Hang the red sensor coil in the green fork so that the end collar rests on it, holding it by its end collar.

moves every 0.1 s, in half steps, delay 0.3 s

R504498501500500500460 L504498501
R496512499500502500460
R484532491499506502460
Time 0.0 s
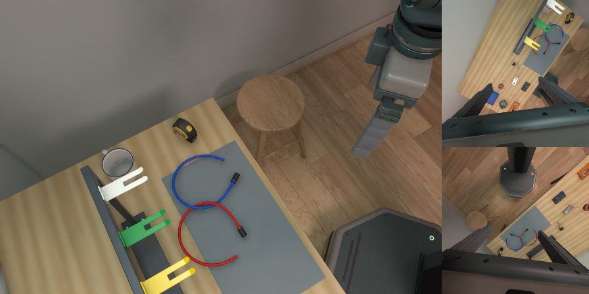C563 R553628326500600500463500407128e582573405 L490605234500600500537500593128e560552187

R467562484501512502460
R451588476501518502462
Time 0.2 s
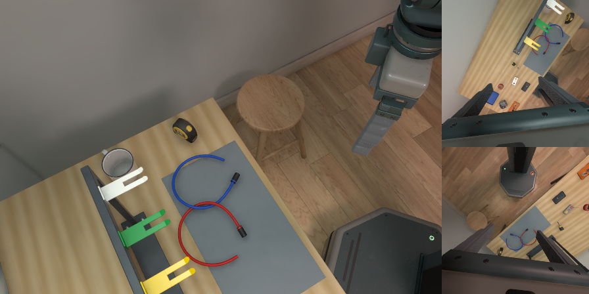C563 R553628326500600500463500407104e582573405 L490605234500600500537500593128e560552187

R442606471503520503500
R436614469503522503500e455558460
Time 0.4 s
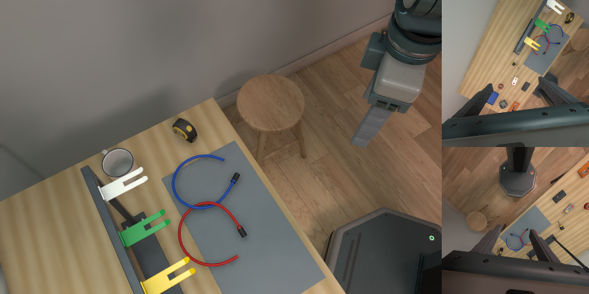C563 R552631326500600500461500408065e581575405 L490605234500600500537500593128e560552187

R436618469503522505500e456560458
R438618470501524504500e458562457
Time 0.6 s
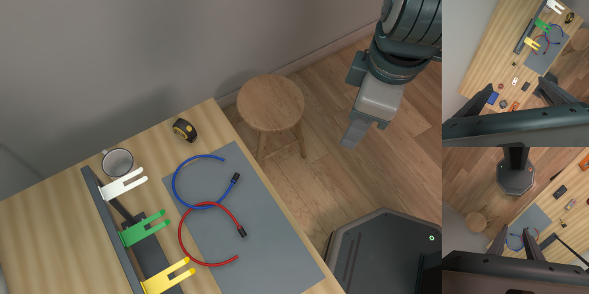C563 R547638324499600501456501410042e578578403 L490605234500600500537500593128e560552187

R439618472501524504500
R439620472501524504500
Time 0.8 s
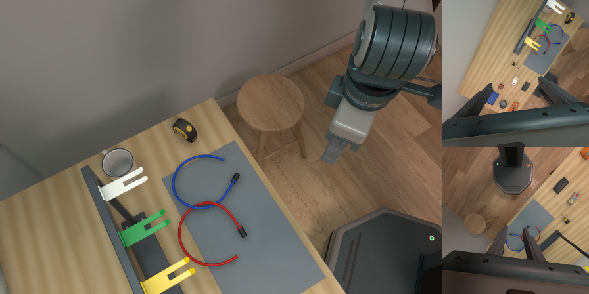C563 R542648321499600502451501413042e574583399 L490605233500600500537500593128e560552187

R439622472503522505500
R439622472502522507500
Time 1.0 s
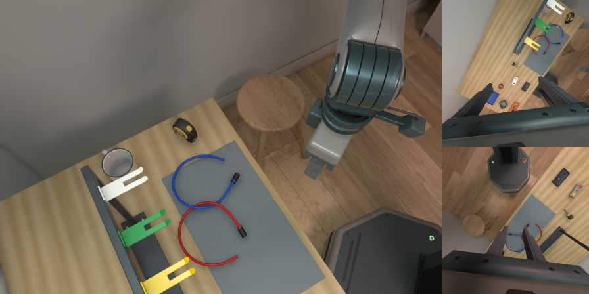C563 R535661318499600503444502417042e569590394 L490605233500600500537500593128e561552187

R441622475502522507500
R443622475502524507500
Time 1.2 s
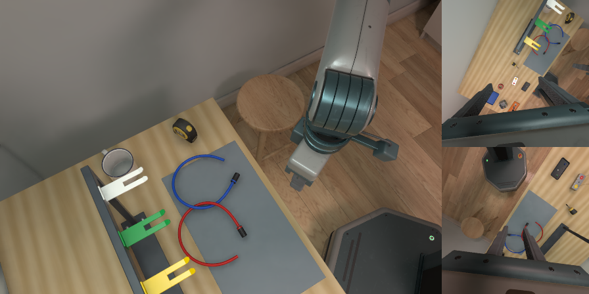C563 R530671315498600504438502421042e566596390 L490605234500600500537500593128e561552187

R446624478503524505500
R448626479501522504500
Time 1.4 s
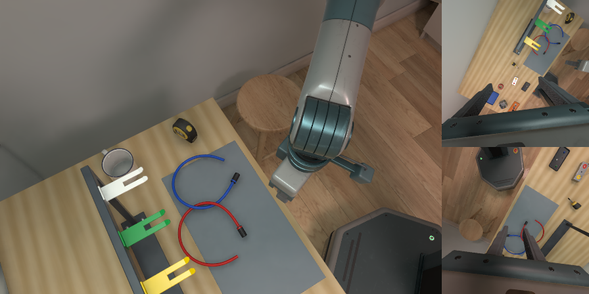C563 R526679313497600505435502424042e564599388 L490605234500600500537500593128e561552187

R449628481501522504500
R451628482503522505500
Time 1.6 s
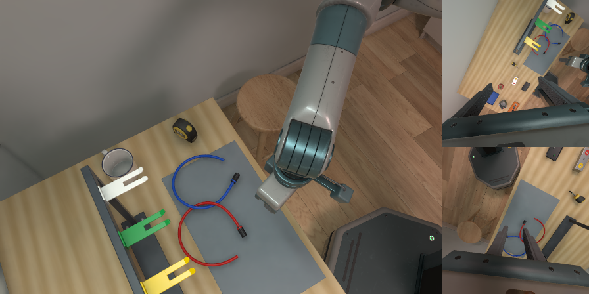C563 R520691311497600506428502430042e561609381 L490605233500600500537500593128e561552187

R454630485503524505500
R458630488502524507500
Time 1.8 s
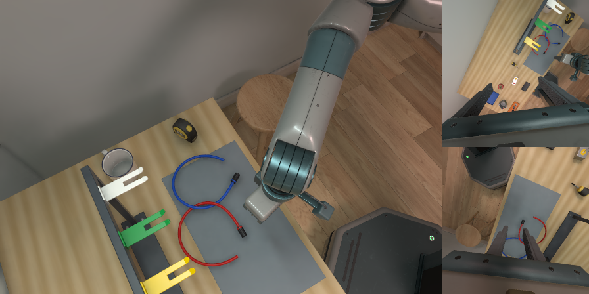C563 R516699310497600506425502434042e560613379 L490605233500600500537500593128e561552187

R467622493502520507500
R476608497501514504500
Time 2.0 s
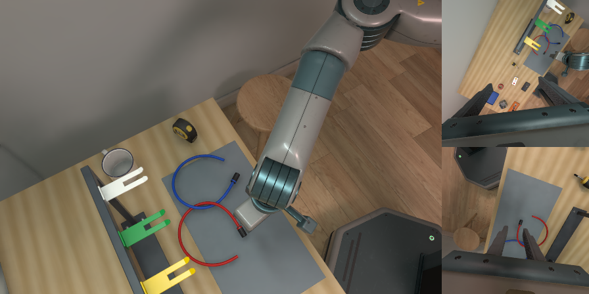C563 R511713308496600508420502440042e559624371 L490605234500600500537500593128e561552187

R485584502501510504500
R491560504
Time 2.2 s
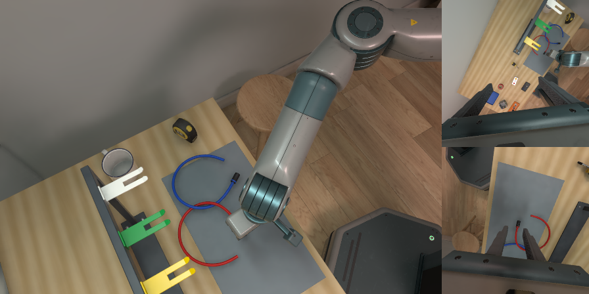C563 R508721307496600509417501444042e558627369 L490605233500600500537500593128e561552187

R497536503
R499516502499500502500
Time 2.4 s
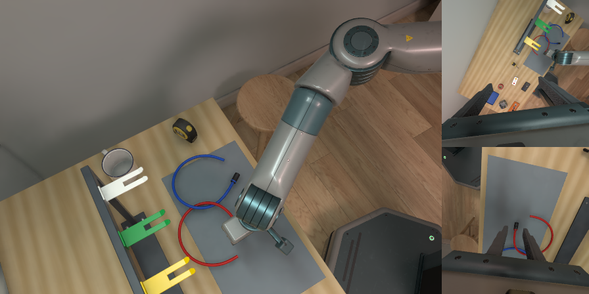C563 R506730307496599509415501448042e559634365 L490605233500600500537500593128e561552187

hold
hold
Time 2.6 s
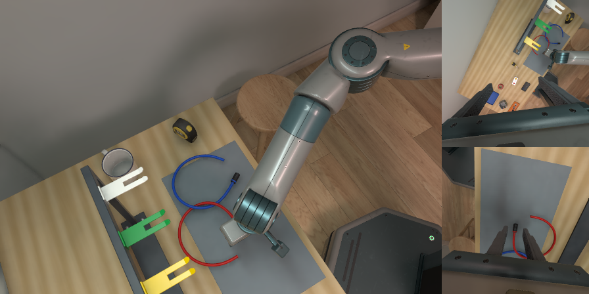C563 R505735307495599510414501449042e559638363 L490605234500600500537500593128e561551187

hold
hold
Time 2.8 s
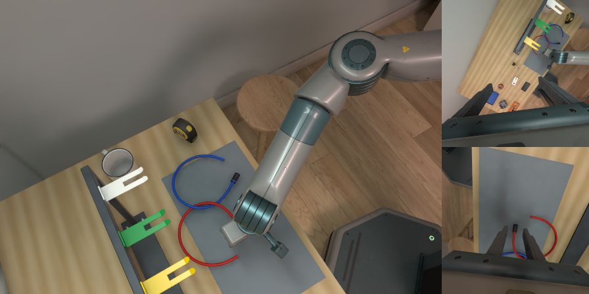C563 R505737307495599510414500449042e559640363 L490605234500600500537500593128e561551187

hold
R504496501
R506496502
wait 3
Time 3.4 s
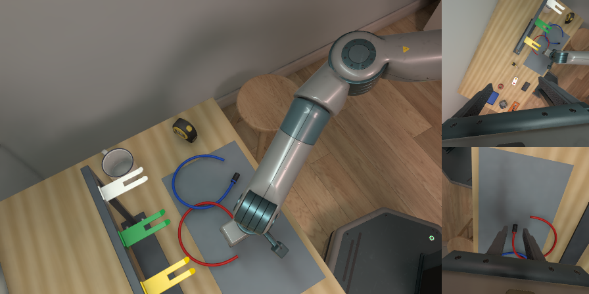C563 R505737307494599509414500449042e559640363 L490605233500600500537500593128e561552187

R501522504
R498546508
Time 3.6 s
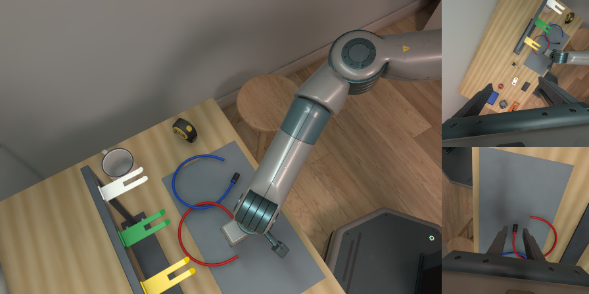C563 R506737307494599509414500449042e559640363 L490605234500600500537500593128e561552187

R500558508
R500552508
R500536506
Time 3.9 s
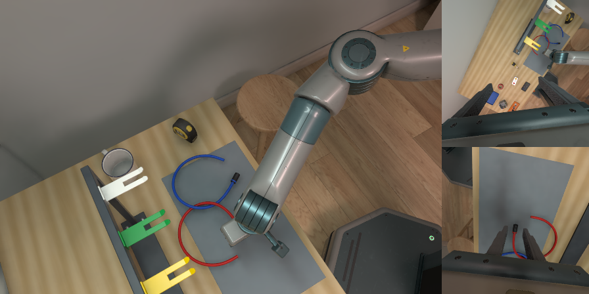C563 R505737307494599509414500449042e559640363 L490605234500600500537500593128e561552187

R501524504
R501512502500500500500
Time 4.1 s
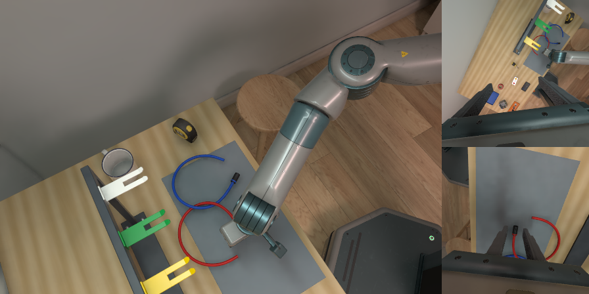C563 R505742308495599509414500449042e560643362 L490605234500600500537500593128e561552187

hold
hold
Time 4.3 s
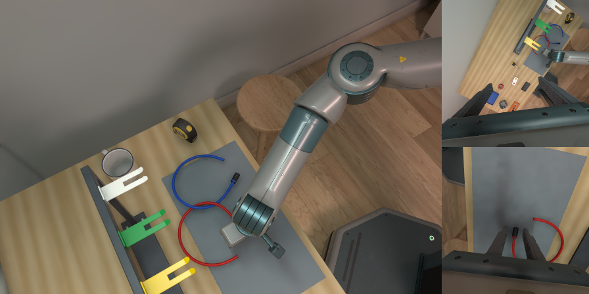C563 R505746308495599509414500449042e561646361 L490605233500600500537500593128e561552187

hold
R503496503500500500460
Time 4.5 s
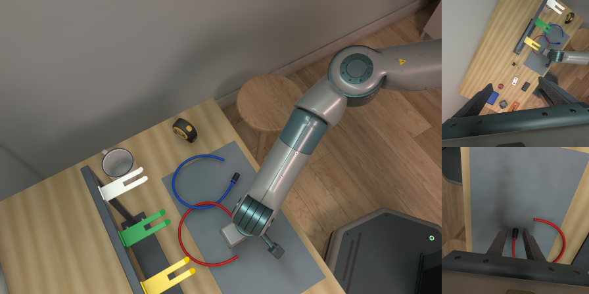C563 R505748308495599509414500449042e561647360 L490605234500600500537500593128e561551187

hold
hold
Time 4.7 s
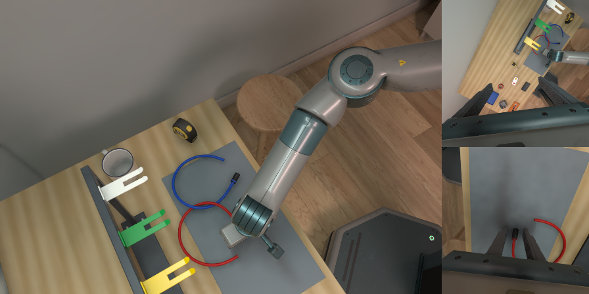C563 R505748308495599509414500449042e561647360 L490605233500600500537500593128e561552187

R502498501
R502494501
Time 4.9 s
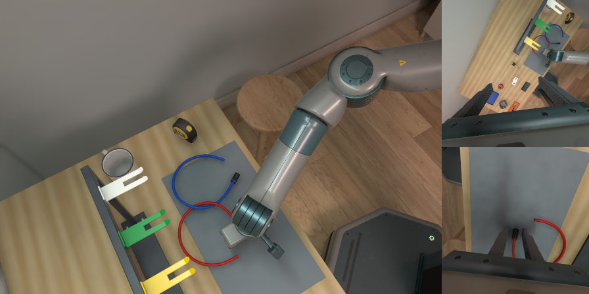C563 R505748308495599509414501449015e561647360 L490605233500600500537500593128e561552187

R502478501
R501452502498502501500
R501416504488508505500
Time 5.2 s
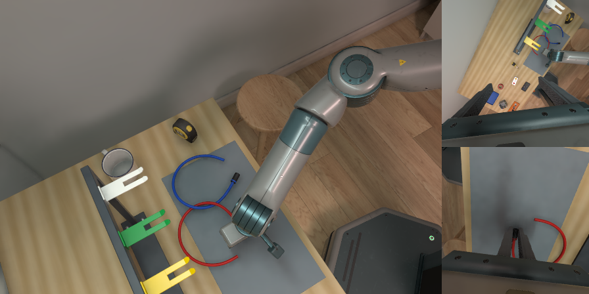C563 R505748309495599509414501449015e561647361 L490605234500600500537500593128e561552187

R500388506476516506500
R497368510466522509500
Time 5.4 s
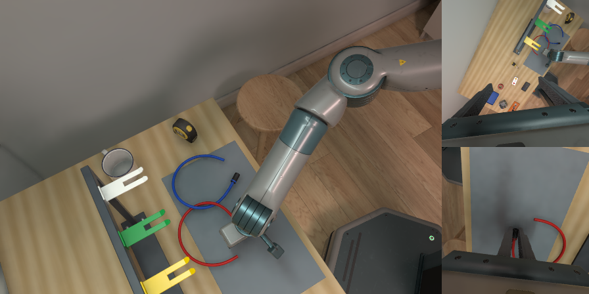C563 R505747308495599509414501449015e561647361 L490605233500600500537500593128e561552187

R496362513460526509500
R496360515457526511500e521438618
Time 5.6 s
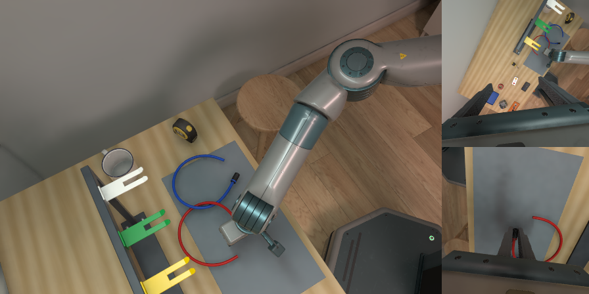C563 R505742309494600508413499450015e560643364 L490605233500600500537500593128e561552187

R495360517457528511500e528444614
R495360519457528511500
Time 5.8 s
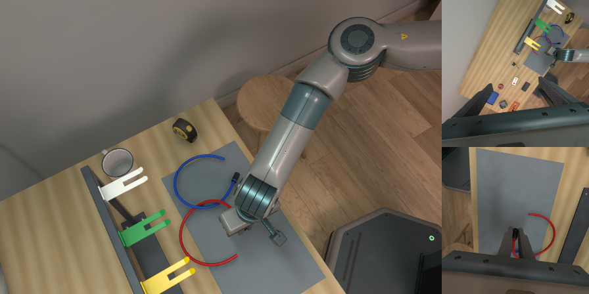C563 R504729309491600497410491457015e561635378 L490605234500600500537500593128e561551187

R494360521458528509500
R493360525458526509500
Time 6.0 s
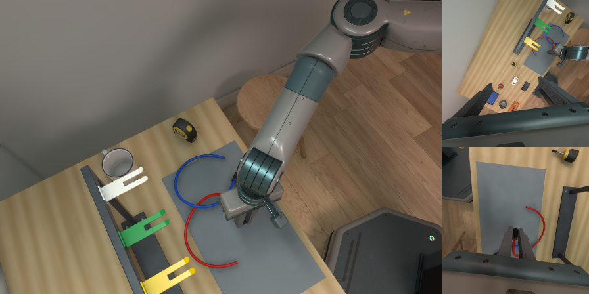C563 R503718311487598486408483466015e563629388 L490605234500600500537500593128e561552187

R492360527457526511500
R493362531457526511500
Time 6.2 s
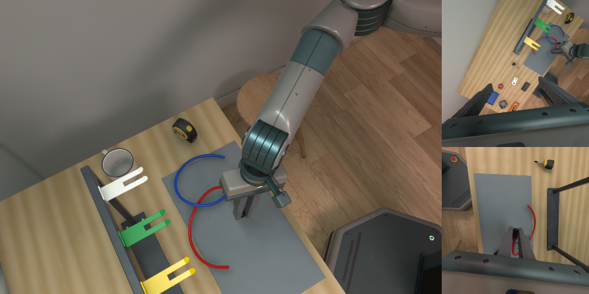C563 R503709312483596478406478473015e564627393 L490605234500600500537500593128e561552187

R493362531457528511500
R493362533457528511500
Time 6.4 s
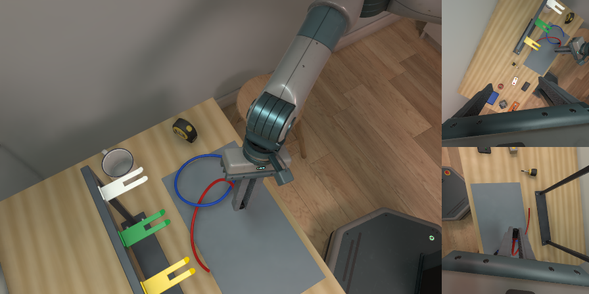C563 R502698313479593468405473484015e568624402 L490605233500600500537500593128e561552186

R491362533459528511500
R490362535459526513500
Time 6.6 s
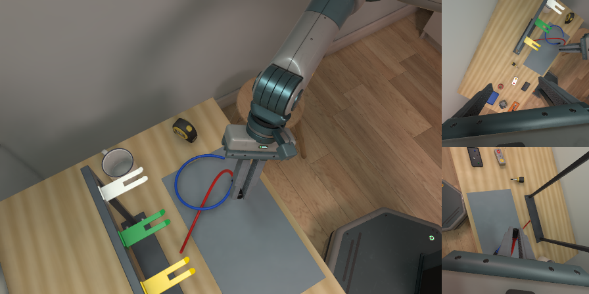C563 R501686316473587460405469495015e572622410 L490605234500600500537500593128e561552186

R490362537459526513500e553488563
R487364538457526513500e552490558
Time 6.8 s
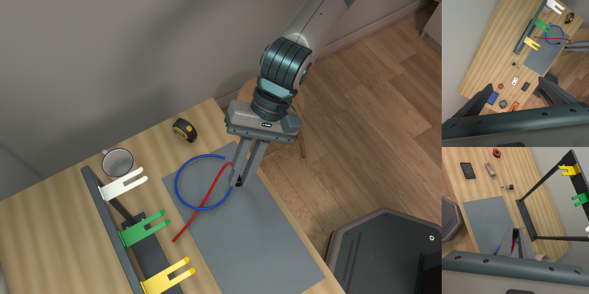C563 R500672319466580450407466509015e579620420 L490605234500600500537500593128e561552186

R487364538457528511500
R485366537457528511500
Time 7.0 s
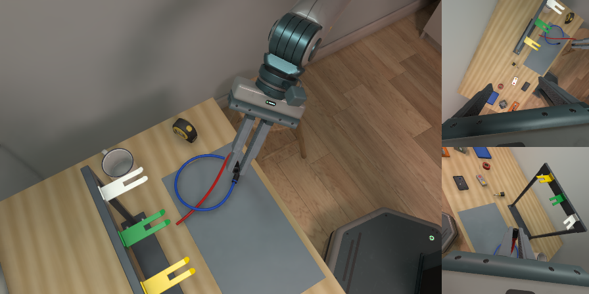C563 R499664321461574446408464518015e581620422 L490605234500600500537500593128e561552186

R480372534459528511500
R469402514459528513500
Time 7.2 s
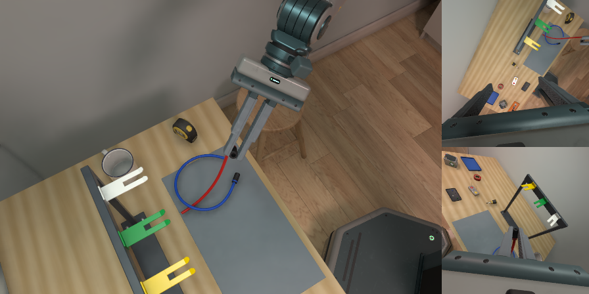C563 R498652324454566441411464529015e586618428 L490605234500600500537500593128e561551186

R460442489459526513500
R463496461459526511500
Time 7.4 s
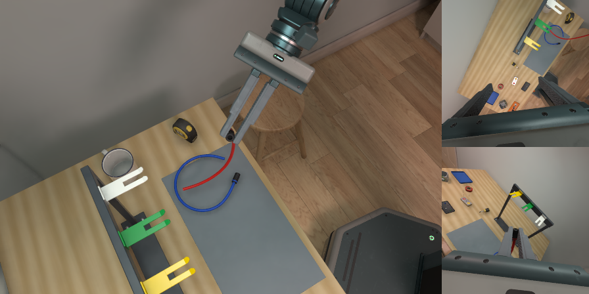C563 R497642327447557437415466541015e589617431 L490605234500600500537500593128e560551186

R472536438459526511500
R482566424459526511500
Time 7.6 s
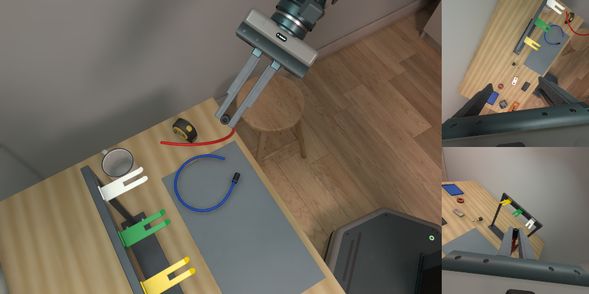C563 R494632330440548436420468551015e591617434 L490605234500600500537500593128e560551186

R486578419459526513500
R484582418459528513500
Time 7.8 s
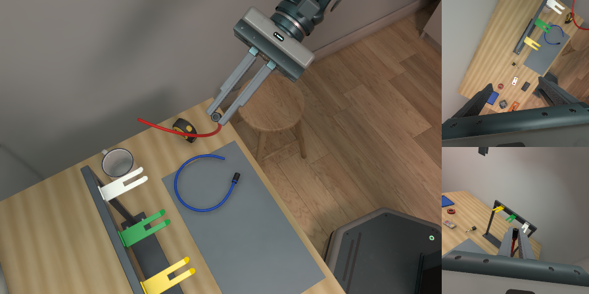C563 R490631326433536436426474562015e589627431 L490605234500600500537500593128e560551186

R481582422456530515500
R479574434461528512500e527730346
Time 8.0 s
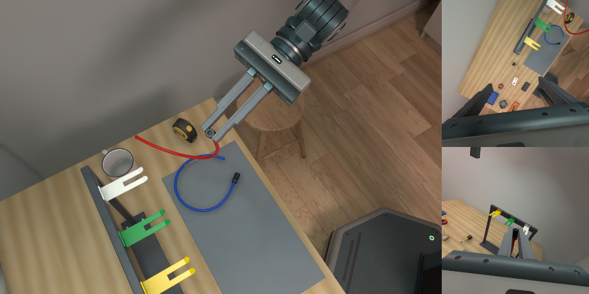C563 R488637319427527437432479570015e587644425 L490605233500600500537500593128e560551186

R479562448468524512500e545712328
R479550463475518507500e552680324
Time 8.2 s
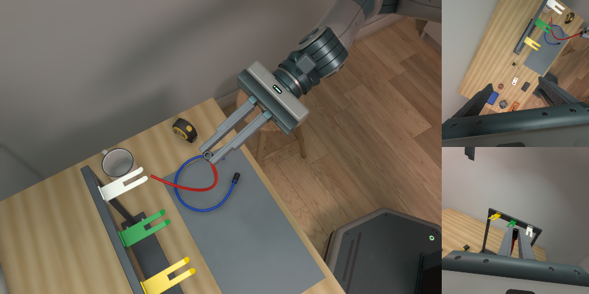C563 R487642314423520439436484575015e587653420 L490605234500600500537500593128e560551186

R480538476482514505500e552638338
R483526487488510505500e539592376
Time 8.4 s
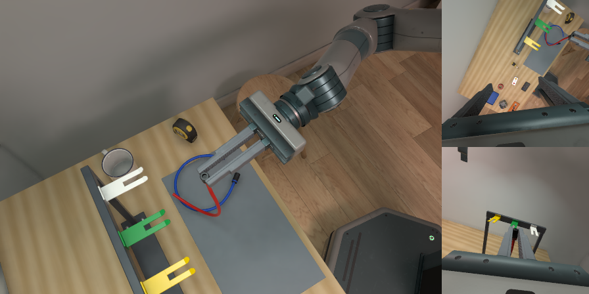C563 R484650306417509444444493582015e590681402 L490605233500600500537500593128e560552186

R491514495e523548426
R498506499498504501500e510520465 L503498503
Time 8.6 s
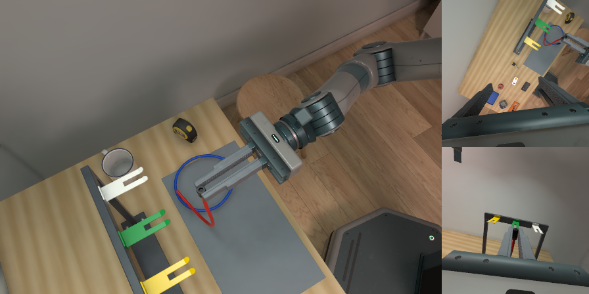C563 R483654303415503448448497585015e595694388 L490605233500600500537500593128e561552187

hold
hold
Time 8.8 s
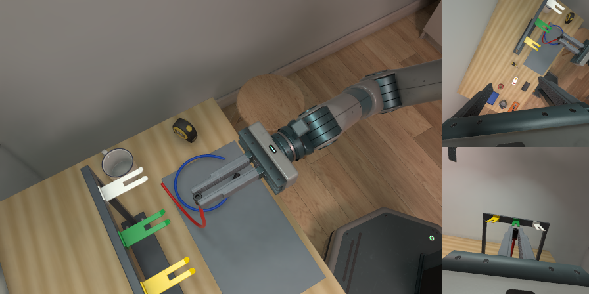C563 R481656302414501449449499586015e596698383 L490605233500600500537500593128e560552187

hold
hold
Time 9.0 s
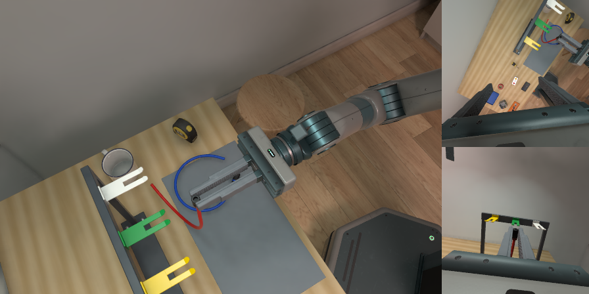C563 R481657302413500451451500587015e598700379 L490605233500600500537500593128e560552187

hold
hold
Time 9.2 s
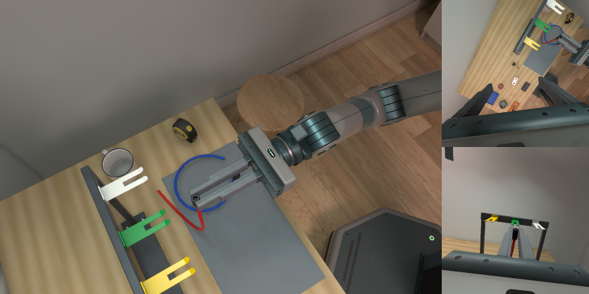C563 R481657302413500451451500587015e598701379 L490605234500600500537500593128e560551187

hold
R504498501
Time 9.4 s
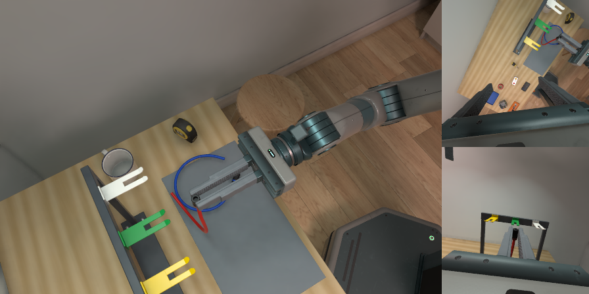C563 R481657302413500451451500587015e598701379 L490605234500600500537500593128e560552187

hold
hold
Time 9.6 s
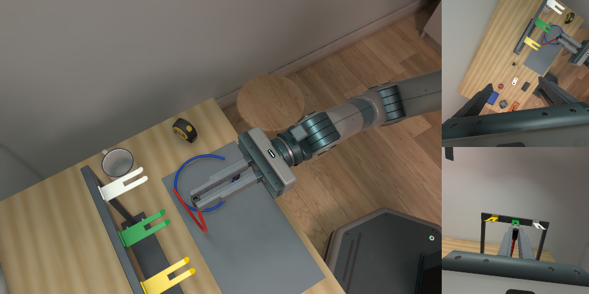C563 R481657302413500451451500587015e598701379 L490605234500600500537500593128e560552187

hold
hold
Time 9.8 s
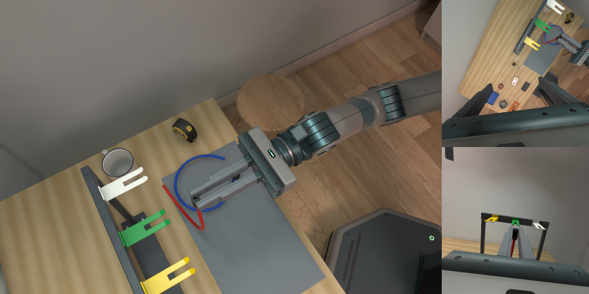C563 R481657302413500451451500587015e598701379 L490605234500600500537500593128e560552187

hold
hold
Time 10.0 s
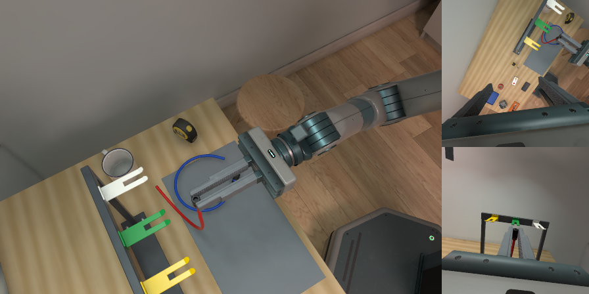C563 R481657302413500451451500587015e598701379 L490605234500600500537500593128e560552187

hold
hold
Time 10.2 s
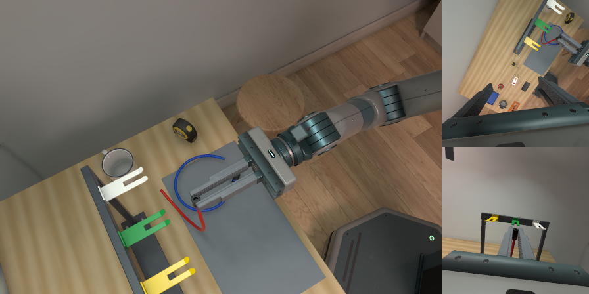C563 R481657302413500451451500587015e598701379 L490605234500600500537500593128e560552187

hold
hold
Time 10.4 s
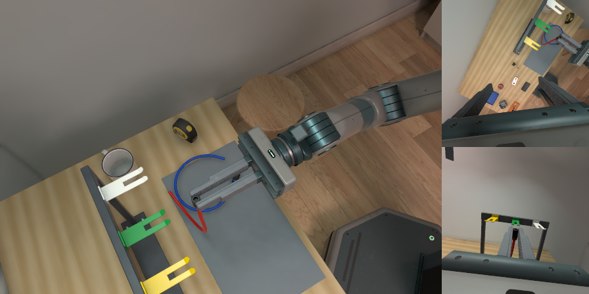C563 R481657302413500451451500587015e598701379 L490605234500600500537500593128e560552187

hold
hold
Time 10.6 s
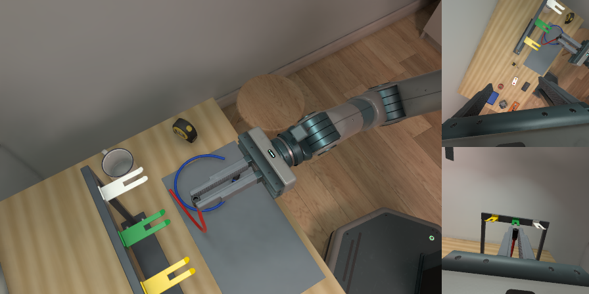C563 R481657302413500451451500587015e598701379 L490605234500600500537500593128e560552187

hold
hold
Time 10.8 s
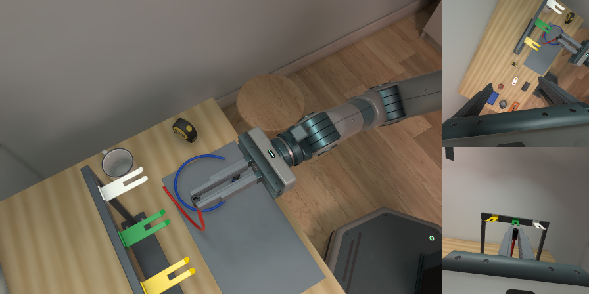C563 R481657302413500451451500587015e598701379 L490605234500600500537500593128e560552187

hold
hold
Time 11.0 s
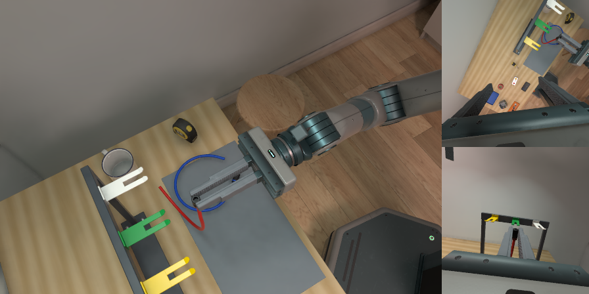C563 R481657302413500451451500587015e598701379 L490605234500600500537500593128e560551187

hold
hold
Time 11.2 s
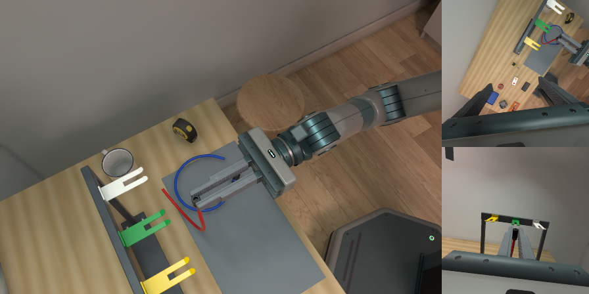C563 R481657302413500451451500587015e598701379 L490605234500600500537500593128e560551187

hold
hold
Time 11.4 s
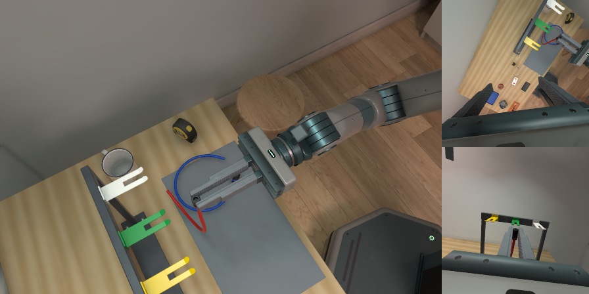C563 R481657302413500451451500587015e598701379 L490605234500600500537500593128e560551187

hold
hold
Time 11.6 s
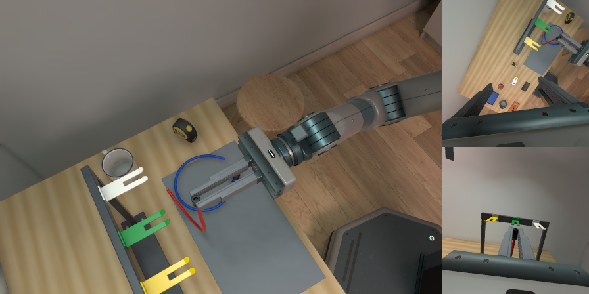C563 R481657302413500451451500587015e598701379 L490605234500600500537500593128e560551187

hold
hold
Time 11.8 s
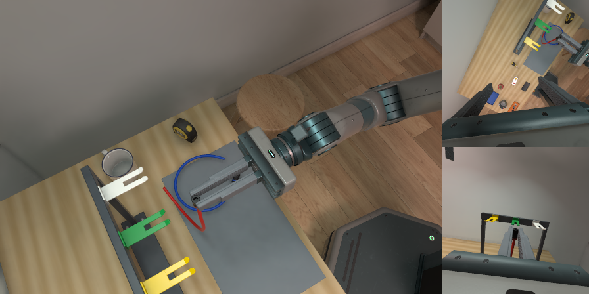C563 R481657302413500451451500587015e598701379 L490605234500600500537500593128e560552187

hold
hold
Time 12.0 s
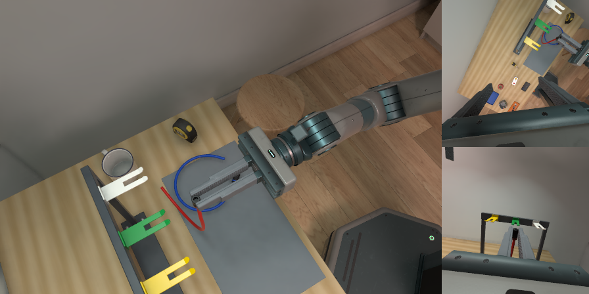C563 R481657302413500451451500587015e598701379 L490605234500600500537500593128e560552187

hold
hold
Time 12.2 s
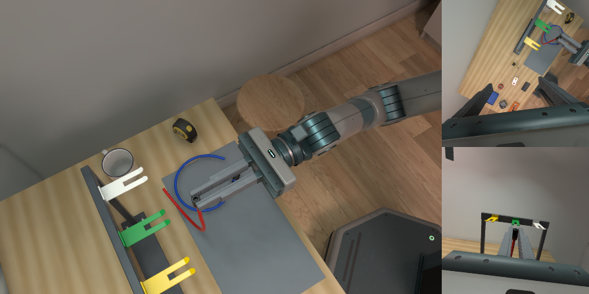C563 R481657302413500451451500587015e598701379 L490605234500600500537500593128e560552187

R495482496e490498483
R488468492e480494467
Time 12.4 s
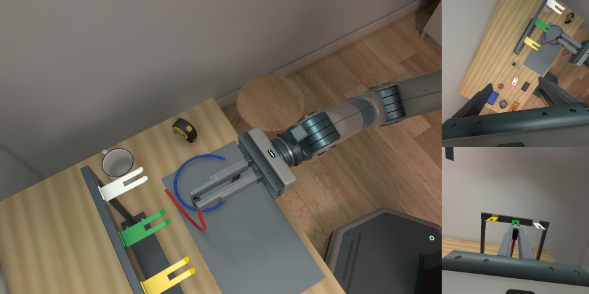C563 R481657302413500451451500587015e598701379 L490605234500600500537500593128e560552187

R475456485
R466452482
R462462479
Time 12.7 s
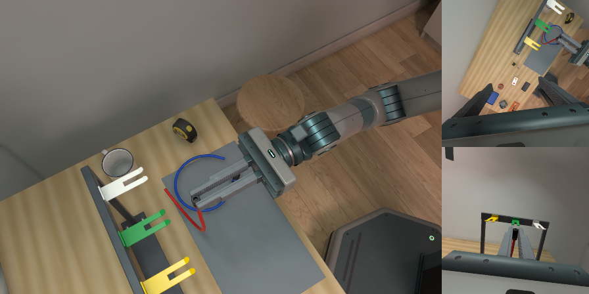C563 R480656301413500451451500587015e597700377 L490605234500600500537500593128e560552187

R462472481
R464484481
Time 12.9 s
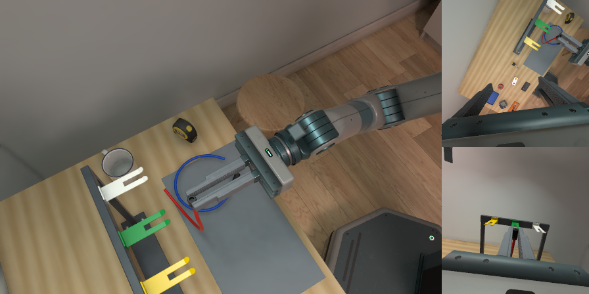C563 R479653301413500451451500587015e595700375 L490605234500600500537500593128e560552187

R466490482
R468494481
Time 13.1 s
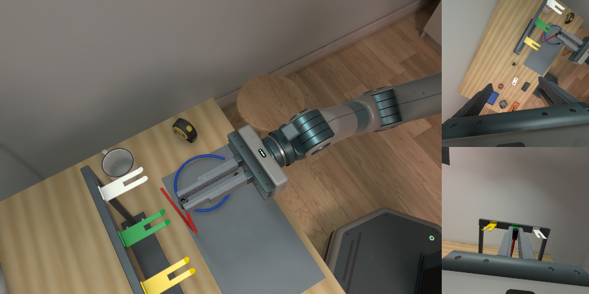C563 R475650299413500451451500587015e592697373 L490605233500600500537500593128e560552187

R468496481
R468500481
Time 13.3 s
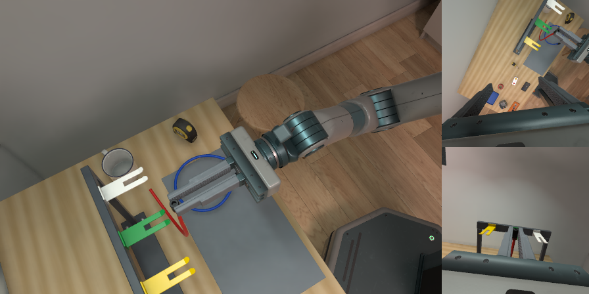C563 R472649297413500451451500587015e589695371 L490605234500600500537500593128e560552187

R469502483
R477506487
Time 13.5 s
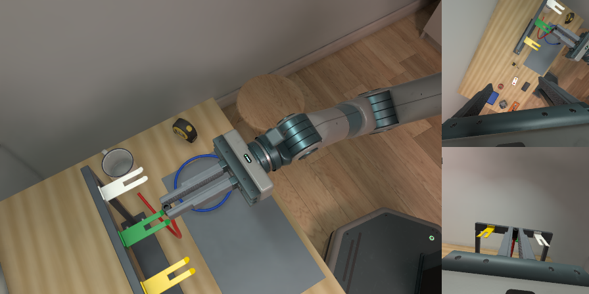C563 R469648295413500451451500587015e587693369 L490605234500600500537500593128e560552187

R486510492
R493514496
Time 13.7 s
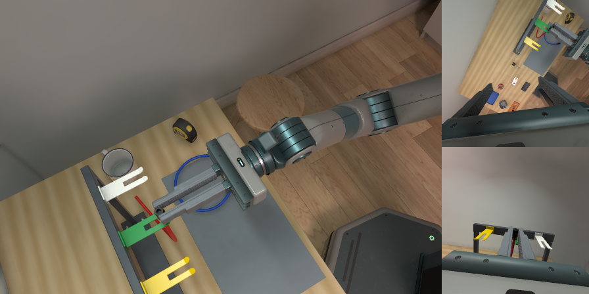C563 R466648293413500451451500587015e586692367 L490605234500600500537500593128e560552187

R498512499
R502508501
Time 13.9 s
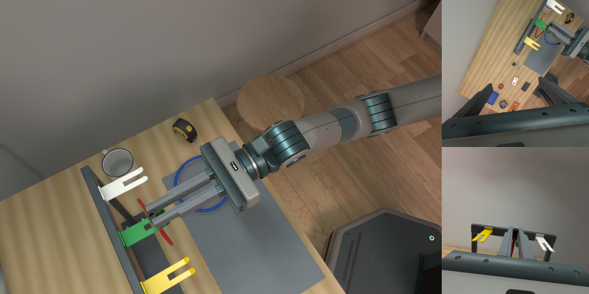C563 R463649292413500451451500587015e584690365 L490605234500600500537500593128e560552187

hold
hold
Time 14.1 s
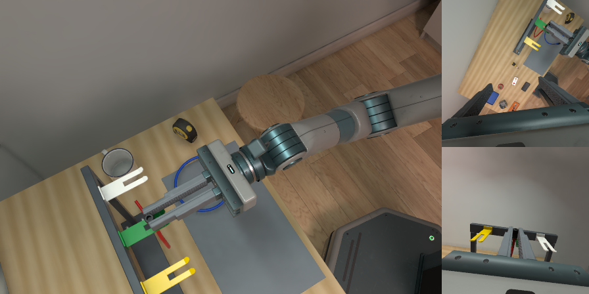C563 R462650291413500451451500587015e584690365 L490605234500600500537500593128e560552187

hold
hold
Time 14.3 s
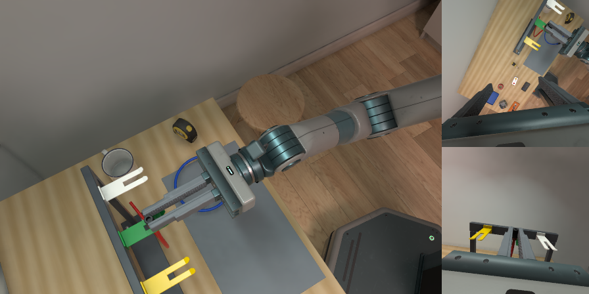C563 R462651291413500451451500587015e584691365 L490605234500600500537500593128e560552187

hold
hold
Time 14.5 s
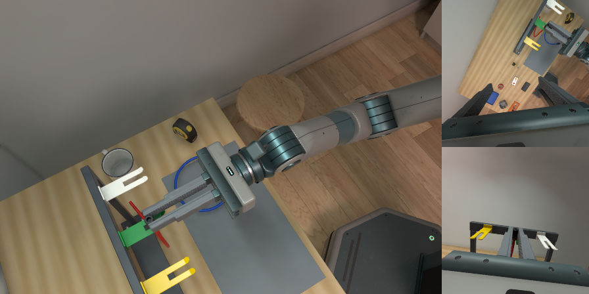C563 R462651291413500451451500587015e584691365 L490605234500600500537500593128e560552187

hold
R504496501500500500540
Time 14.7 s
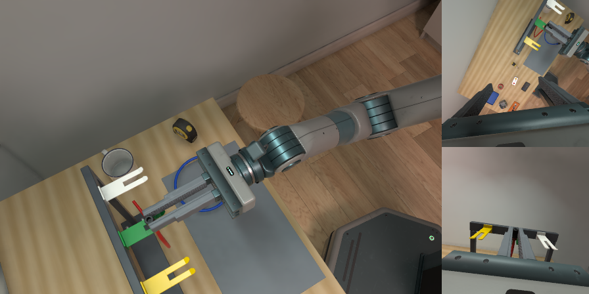C563 R462651291413500451451500587015e584691365 L490605234500600500537500593128e560552187

R504496501500500500540
R504496501500500500531
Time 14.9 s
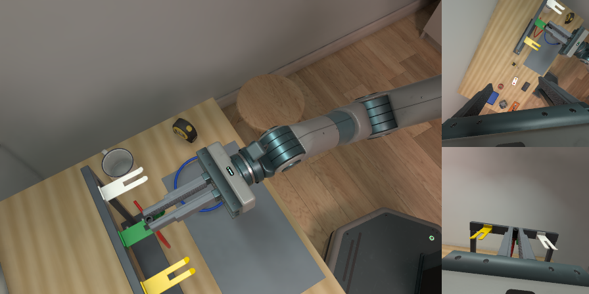C563 R462651291413500451451500587015e584691365 L490605234500600500537500593128e560552187

hold
hold
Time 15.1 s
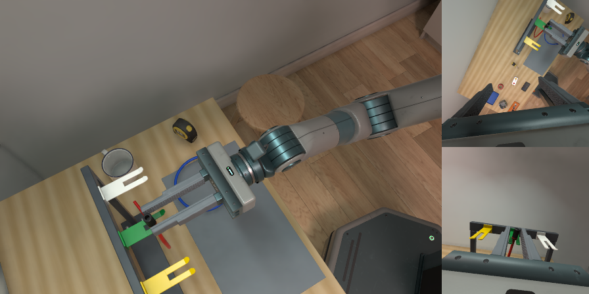C563 R462651291413500451451500587055e584691365 L490605234500600500537500593128e560552187

hold
hold
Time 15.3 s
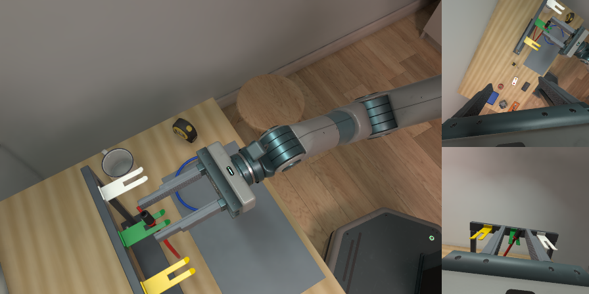C563 R462651291413500451451500587055e584691365 L490605234500600500537500593128e560552187

hold
R507498504
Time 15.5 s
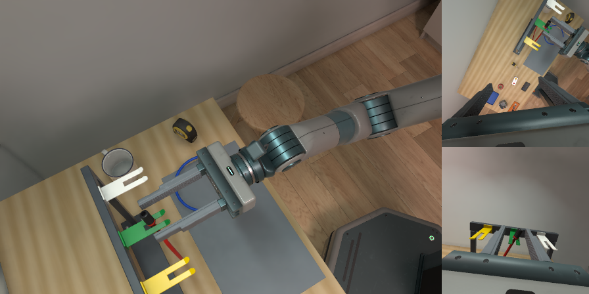C563 R462651291413500451451500587055e584691365 L490605234500600500537500593128e560552187

R518496509
R536492521
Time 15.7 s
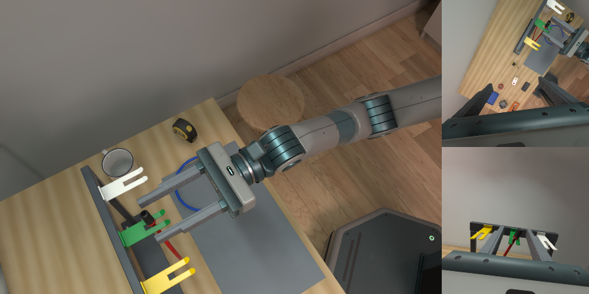C563 R462651291413500451451500587060e584691365 L490605234500600500537500593128e560552187

R557488533e529524531
R579484543e540532542
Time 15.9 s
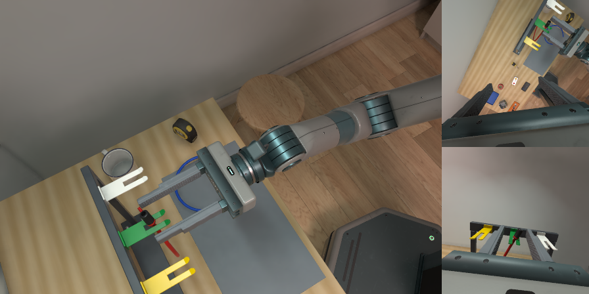C563 R462651291413500451451500587060e584691365 L490605234500600500537500593128e560552187

R599484555e549538553
R603482556e553536555
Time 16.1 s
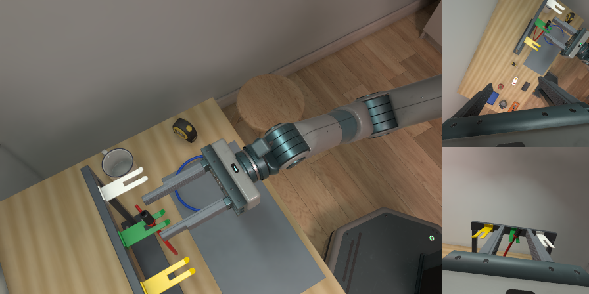C563 R465651293413500451451500587060e586692366 L490605234500600500537500593128e560552187

R595484552e548530551
R572488539e537520539
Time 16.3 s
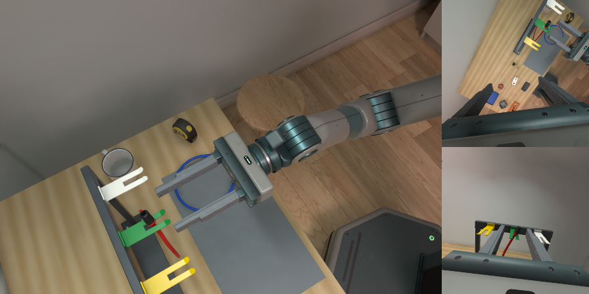C563 R471650297413500451451500587060e589695369 L490605234500600500537500593128e560551187

R543494523e522512525
R520496510e509504511
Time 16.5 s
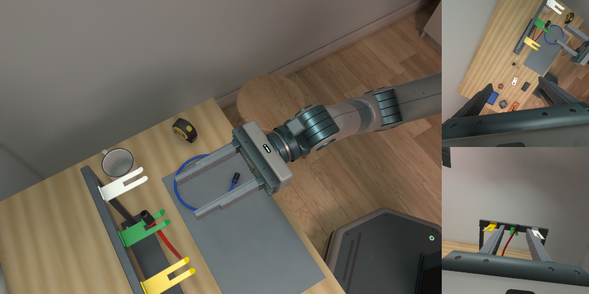C563 R480649302413500451451500587060e593698373 L490605234500600500537500593128e560552187

Re501500504
hold
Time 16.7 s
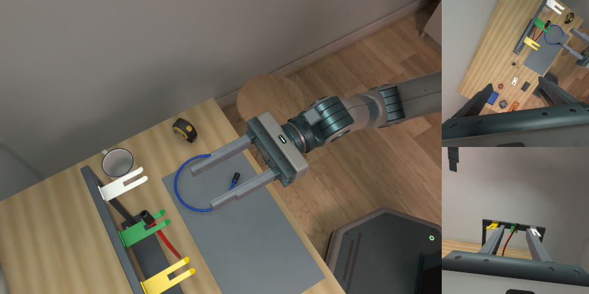C563 R486648305413500451451500587060e597700377 L490605234500600500537500593128e560552187

hold
hold
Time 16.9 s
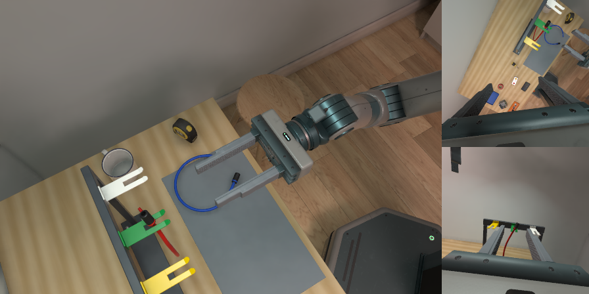C563 R487648305413500451451500587060e598701378 L490605234500600500537500593128e560552187

hold
hold
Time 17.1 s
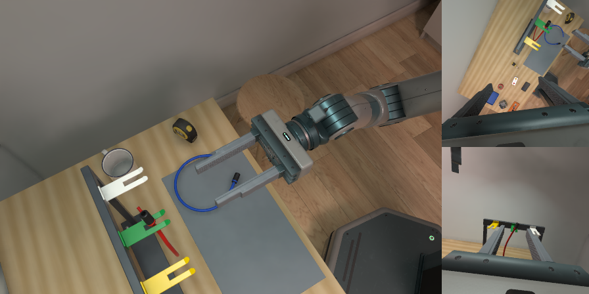C563 R487648305413500451451500587060e598701378 L490605233500600500537500593128e560552187

hold
hold
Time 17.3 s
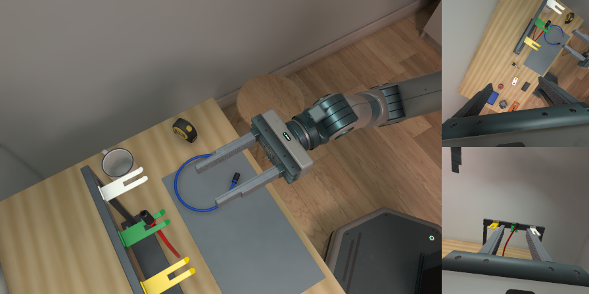C563 R487648305413500451451500587060e598701378 L490605234500600500537500593128e560552187

hold
hold
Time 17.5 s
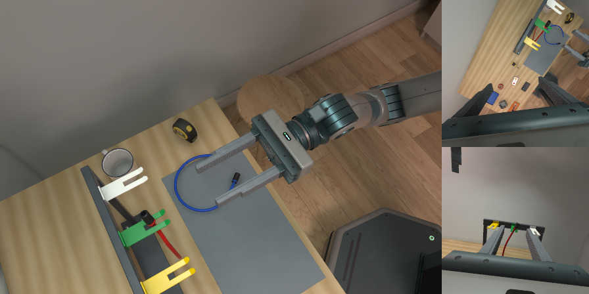C563 R487648305413500451451500587060e598701378 L490605234500600500537500593128e560552187

hold
hold
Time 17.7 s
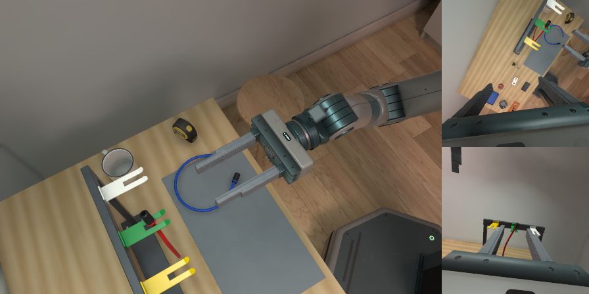C563 R487648305413500451451500587060e598701378 L490605234500600500537500593128e560552187

hold
hold
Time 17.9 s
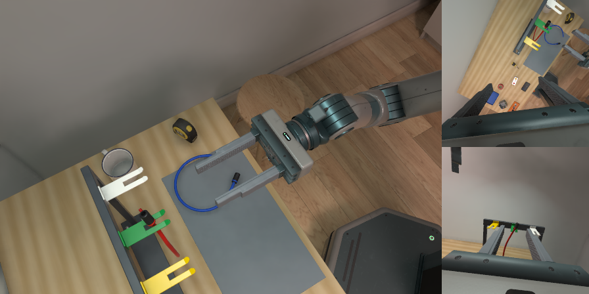C563 R487648305413500451451500587060e598701378 L490605234500600500537500593128e560552187

hold
hold
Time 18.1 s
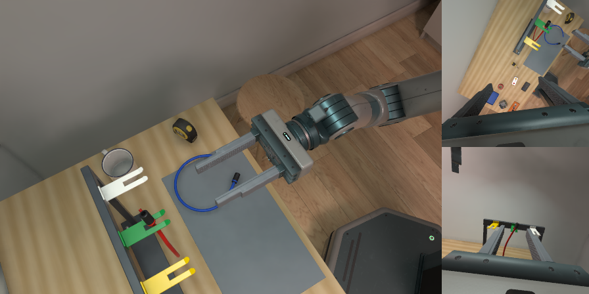C563 R487648305413500451451500587060e598701378 L490605234500600500537500593128e560552187

hold
hold
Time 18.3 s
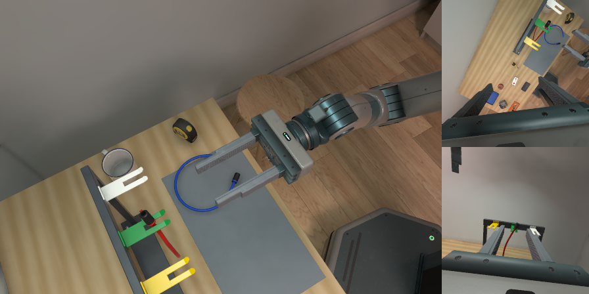C563 R487648305413500451451500587060e598701378 L490605234500600500537500593128e560552187

hold
hold
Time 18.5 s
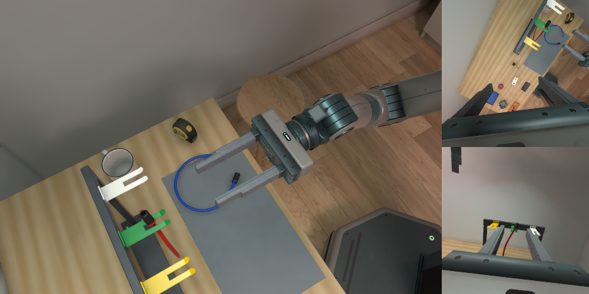C563 R487648305413500451451500587060e598701378 L490605234500600500537500593128e560552187

hold
hold
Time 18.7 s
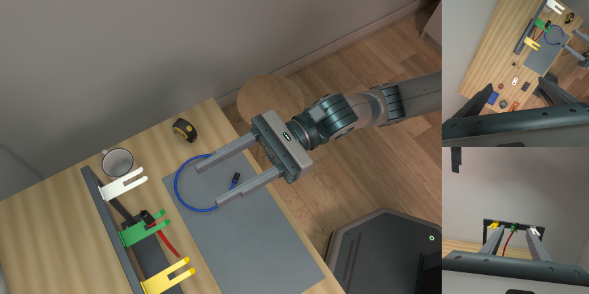C563 R487648305413500451451500587060e598701378 L490605234500600500537500593128e560552187

hold
hold
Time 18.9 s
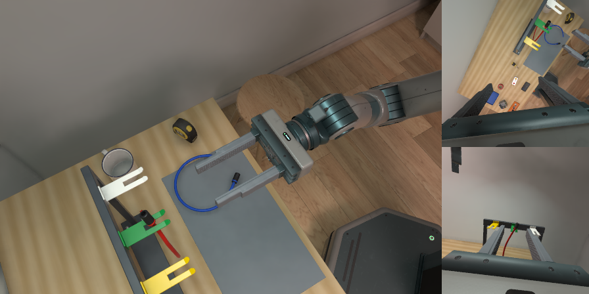C563 R487648305413500451451500587060e598701378 L490605234500600500537500593128e560552187

done
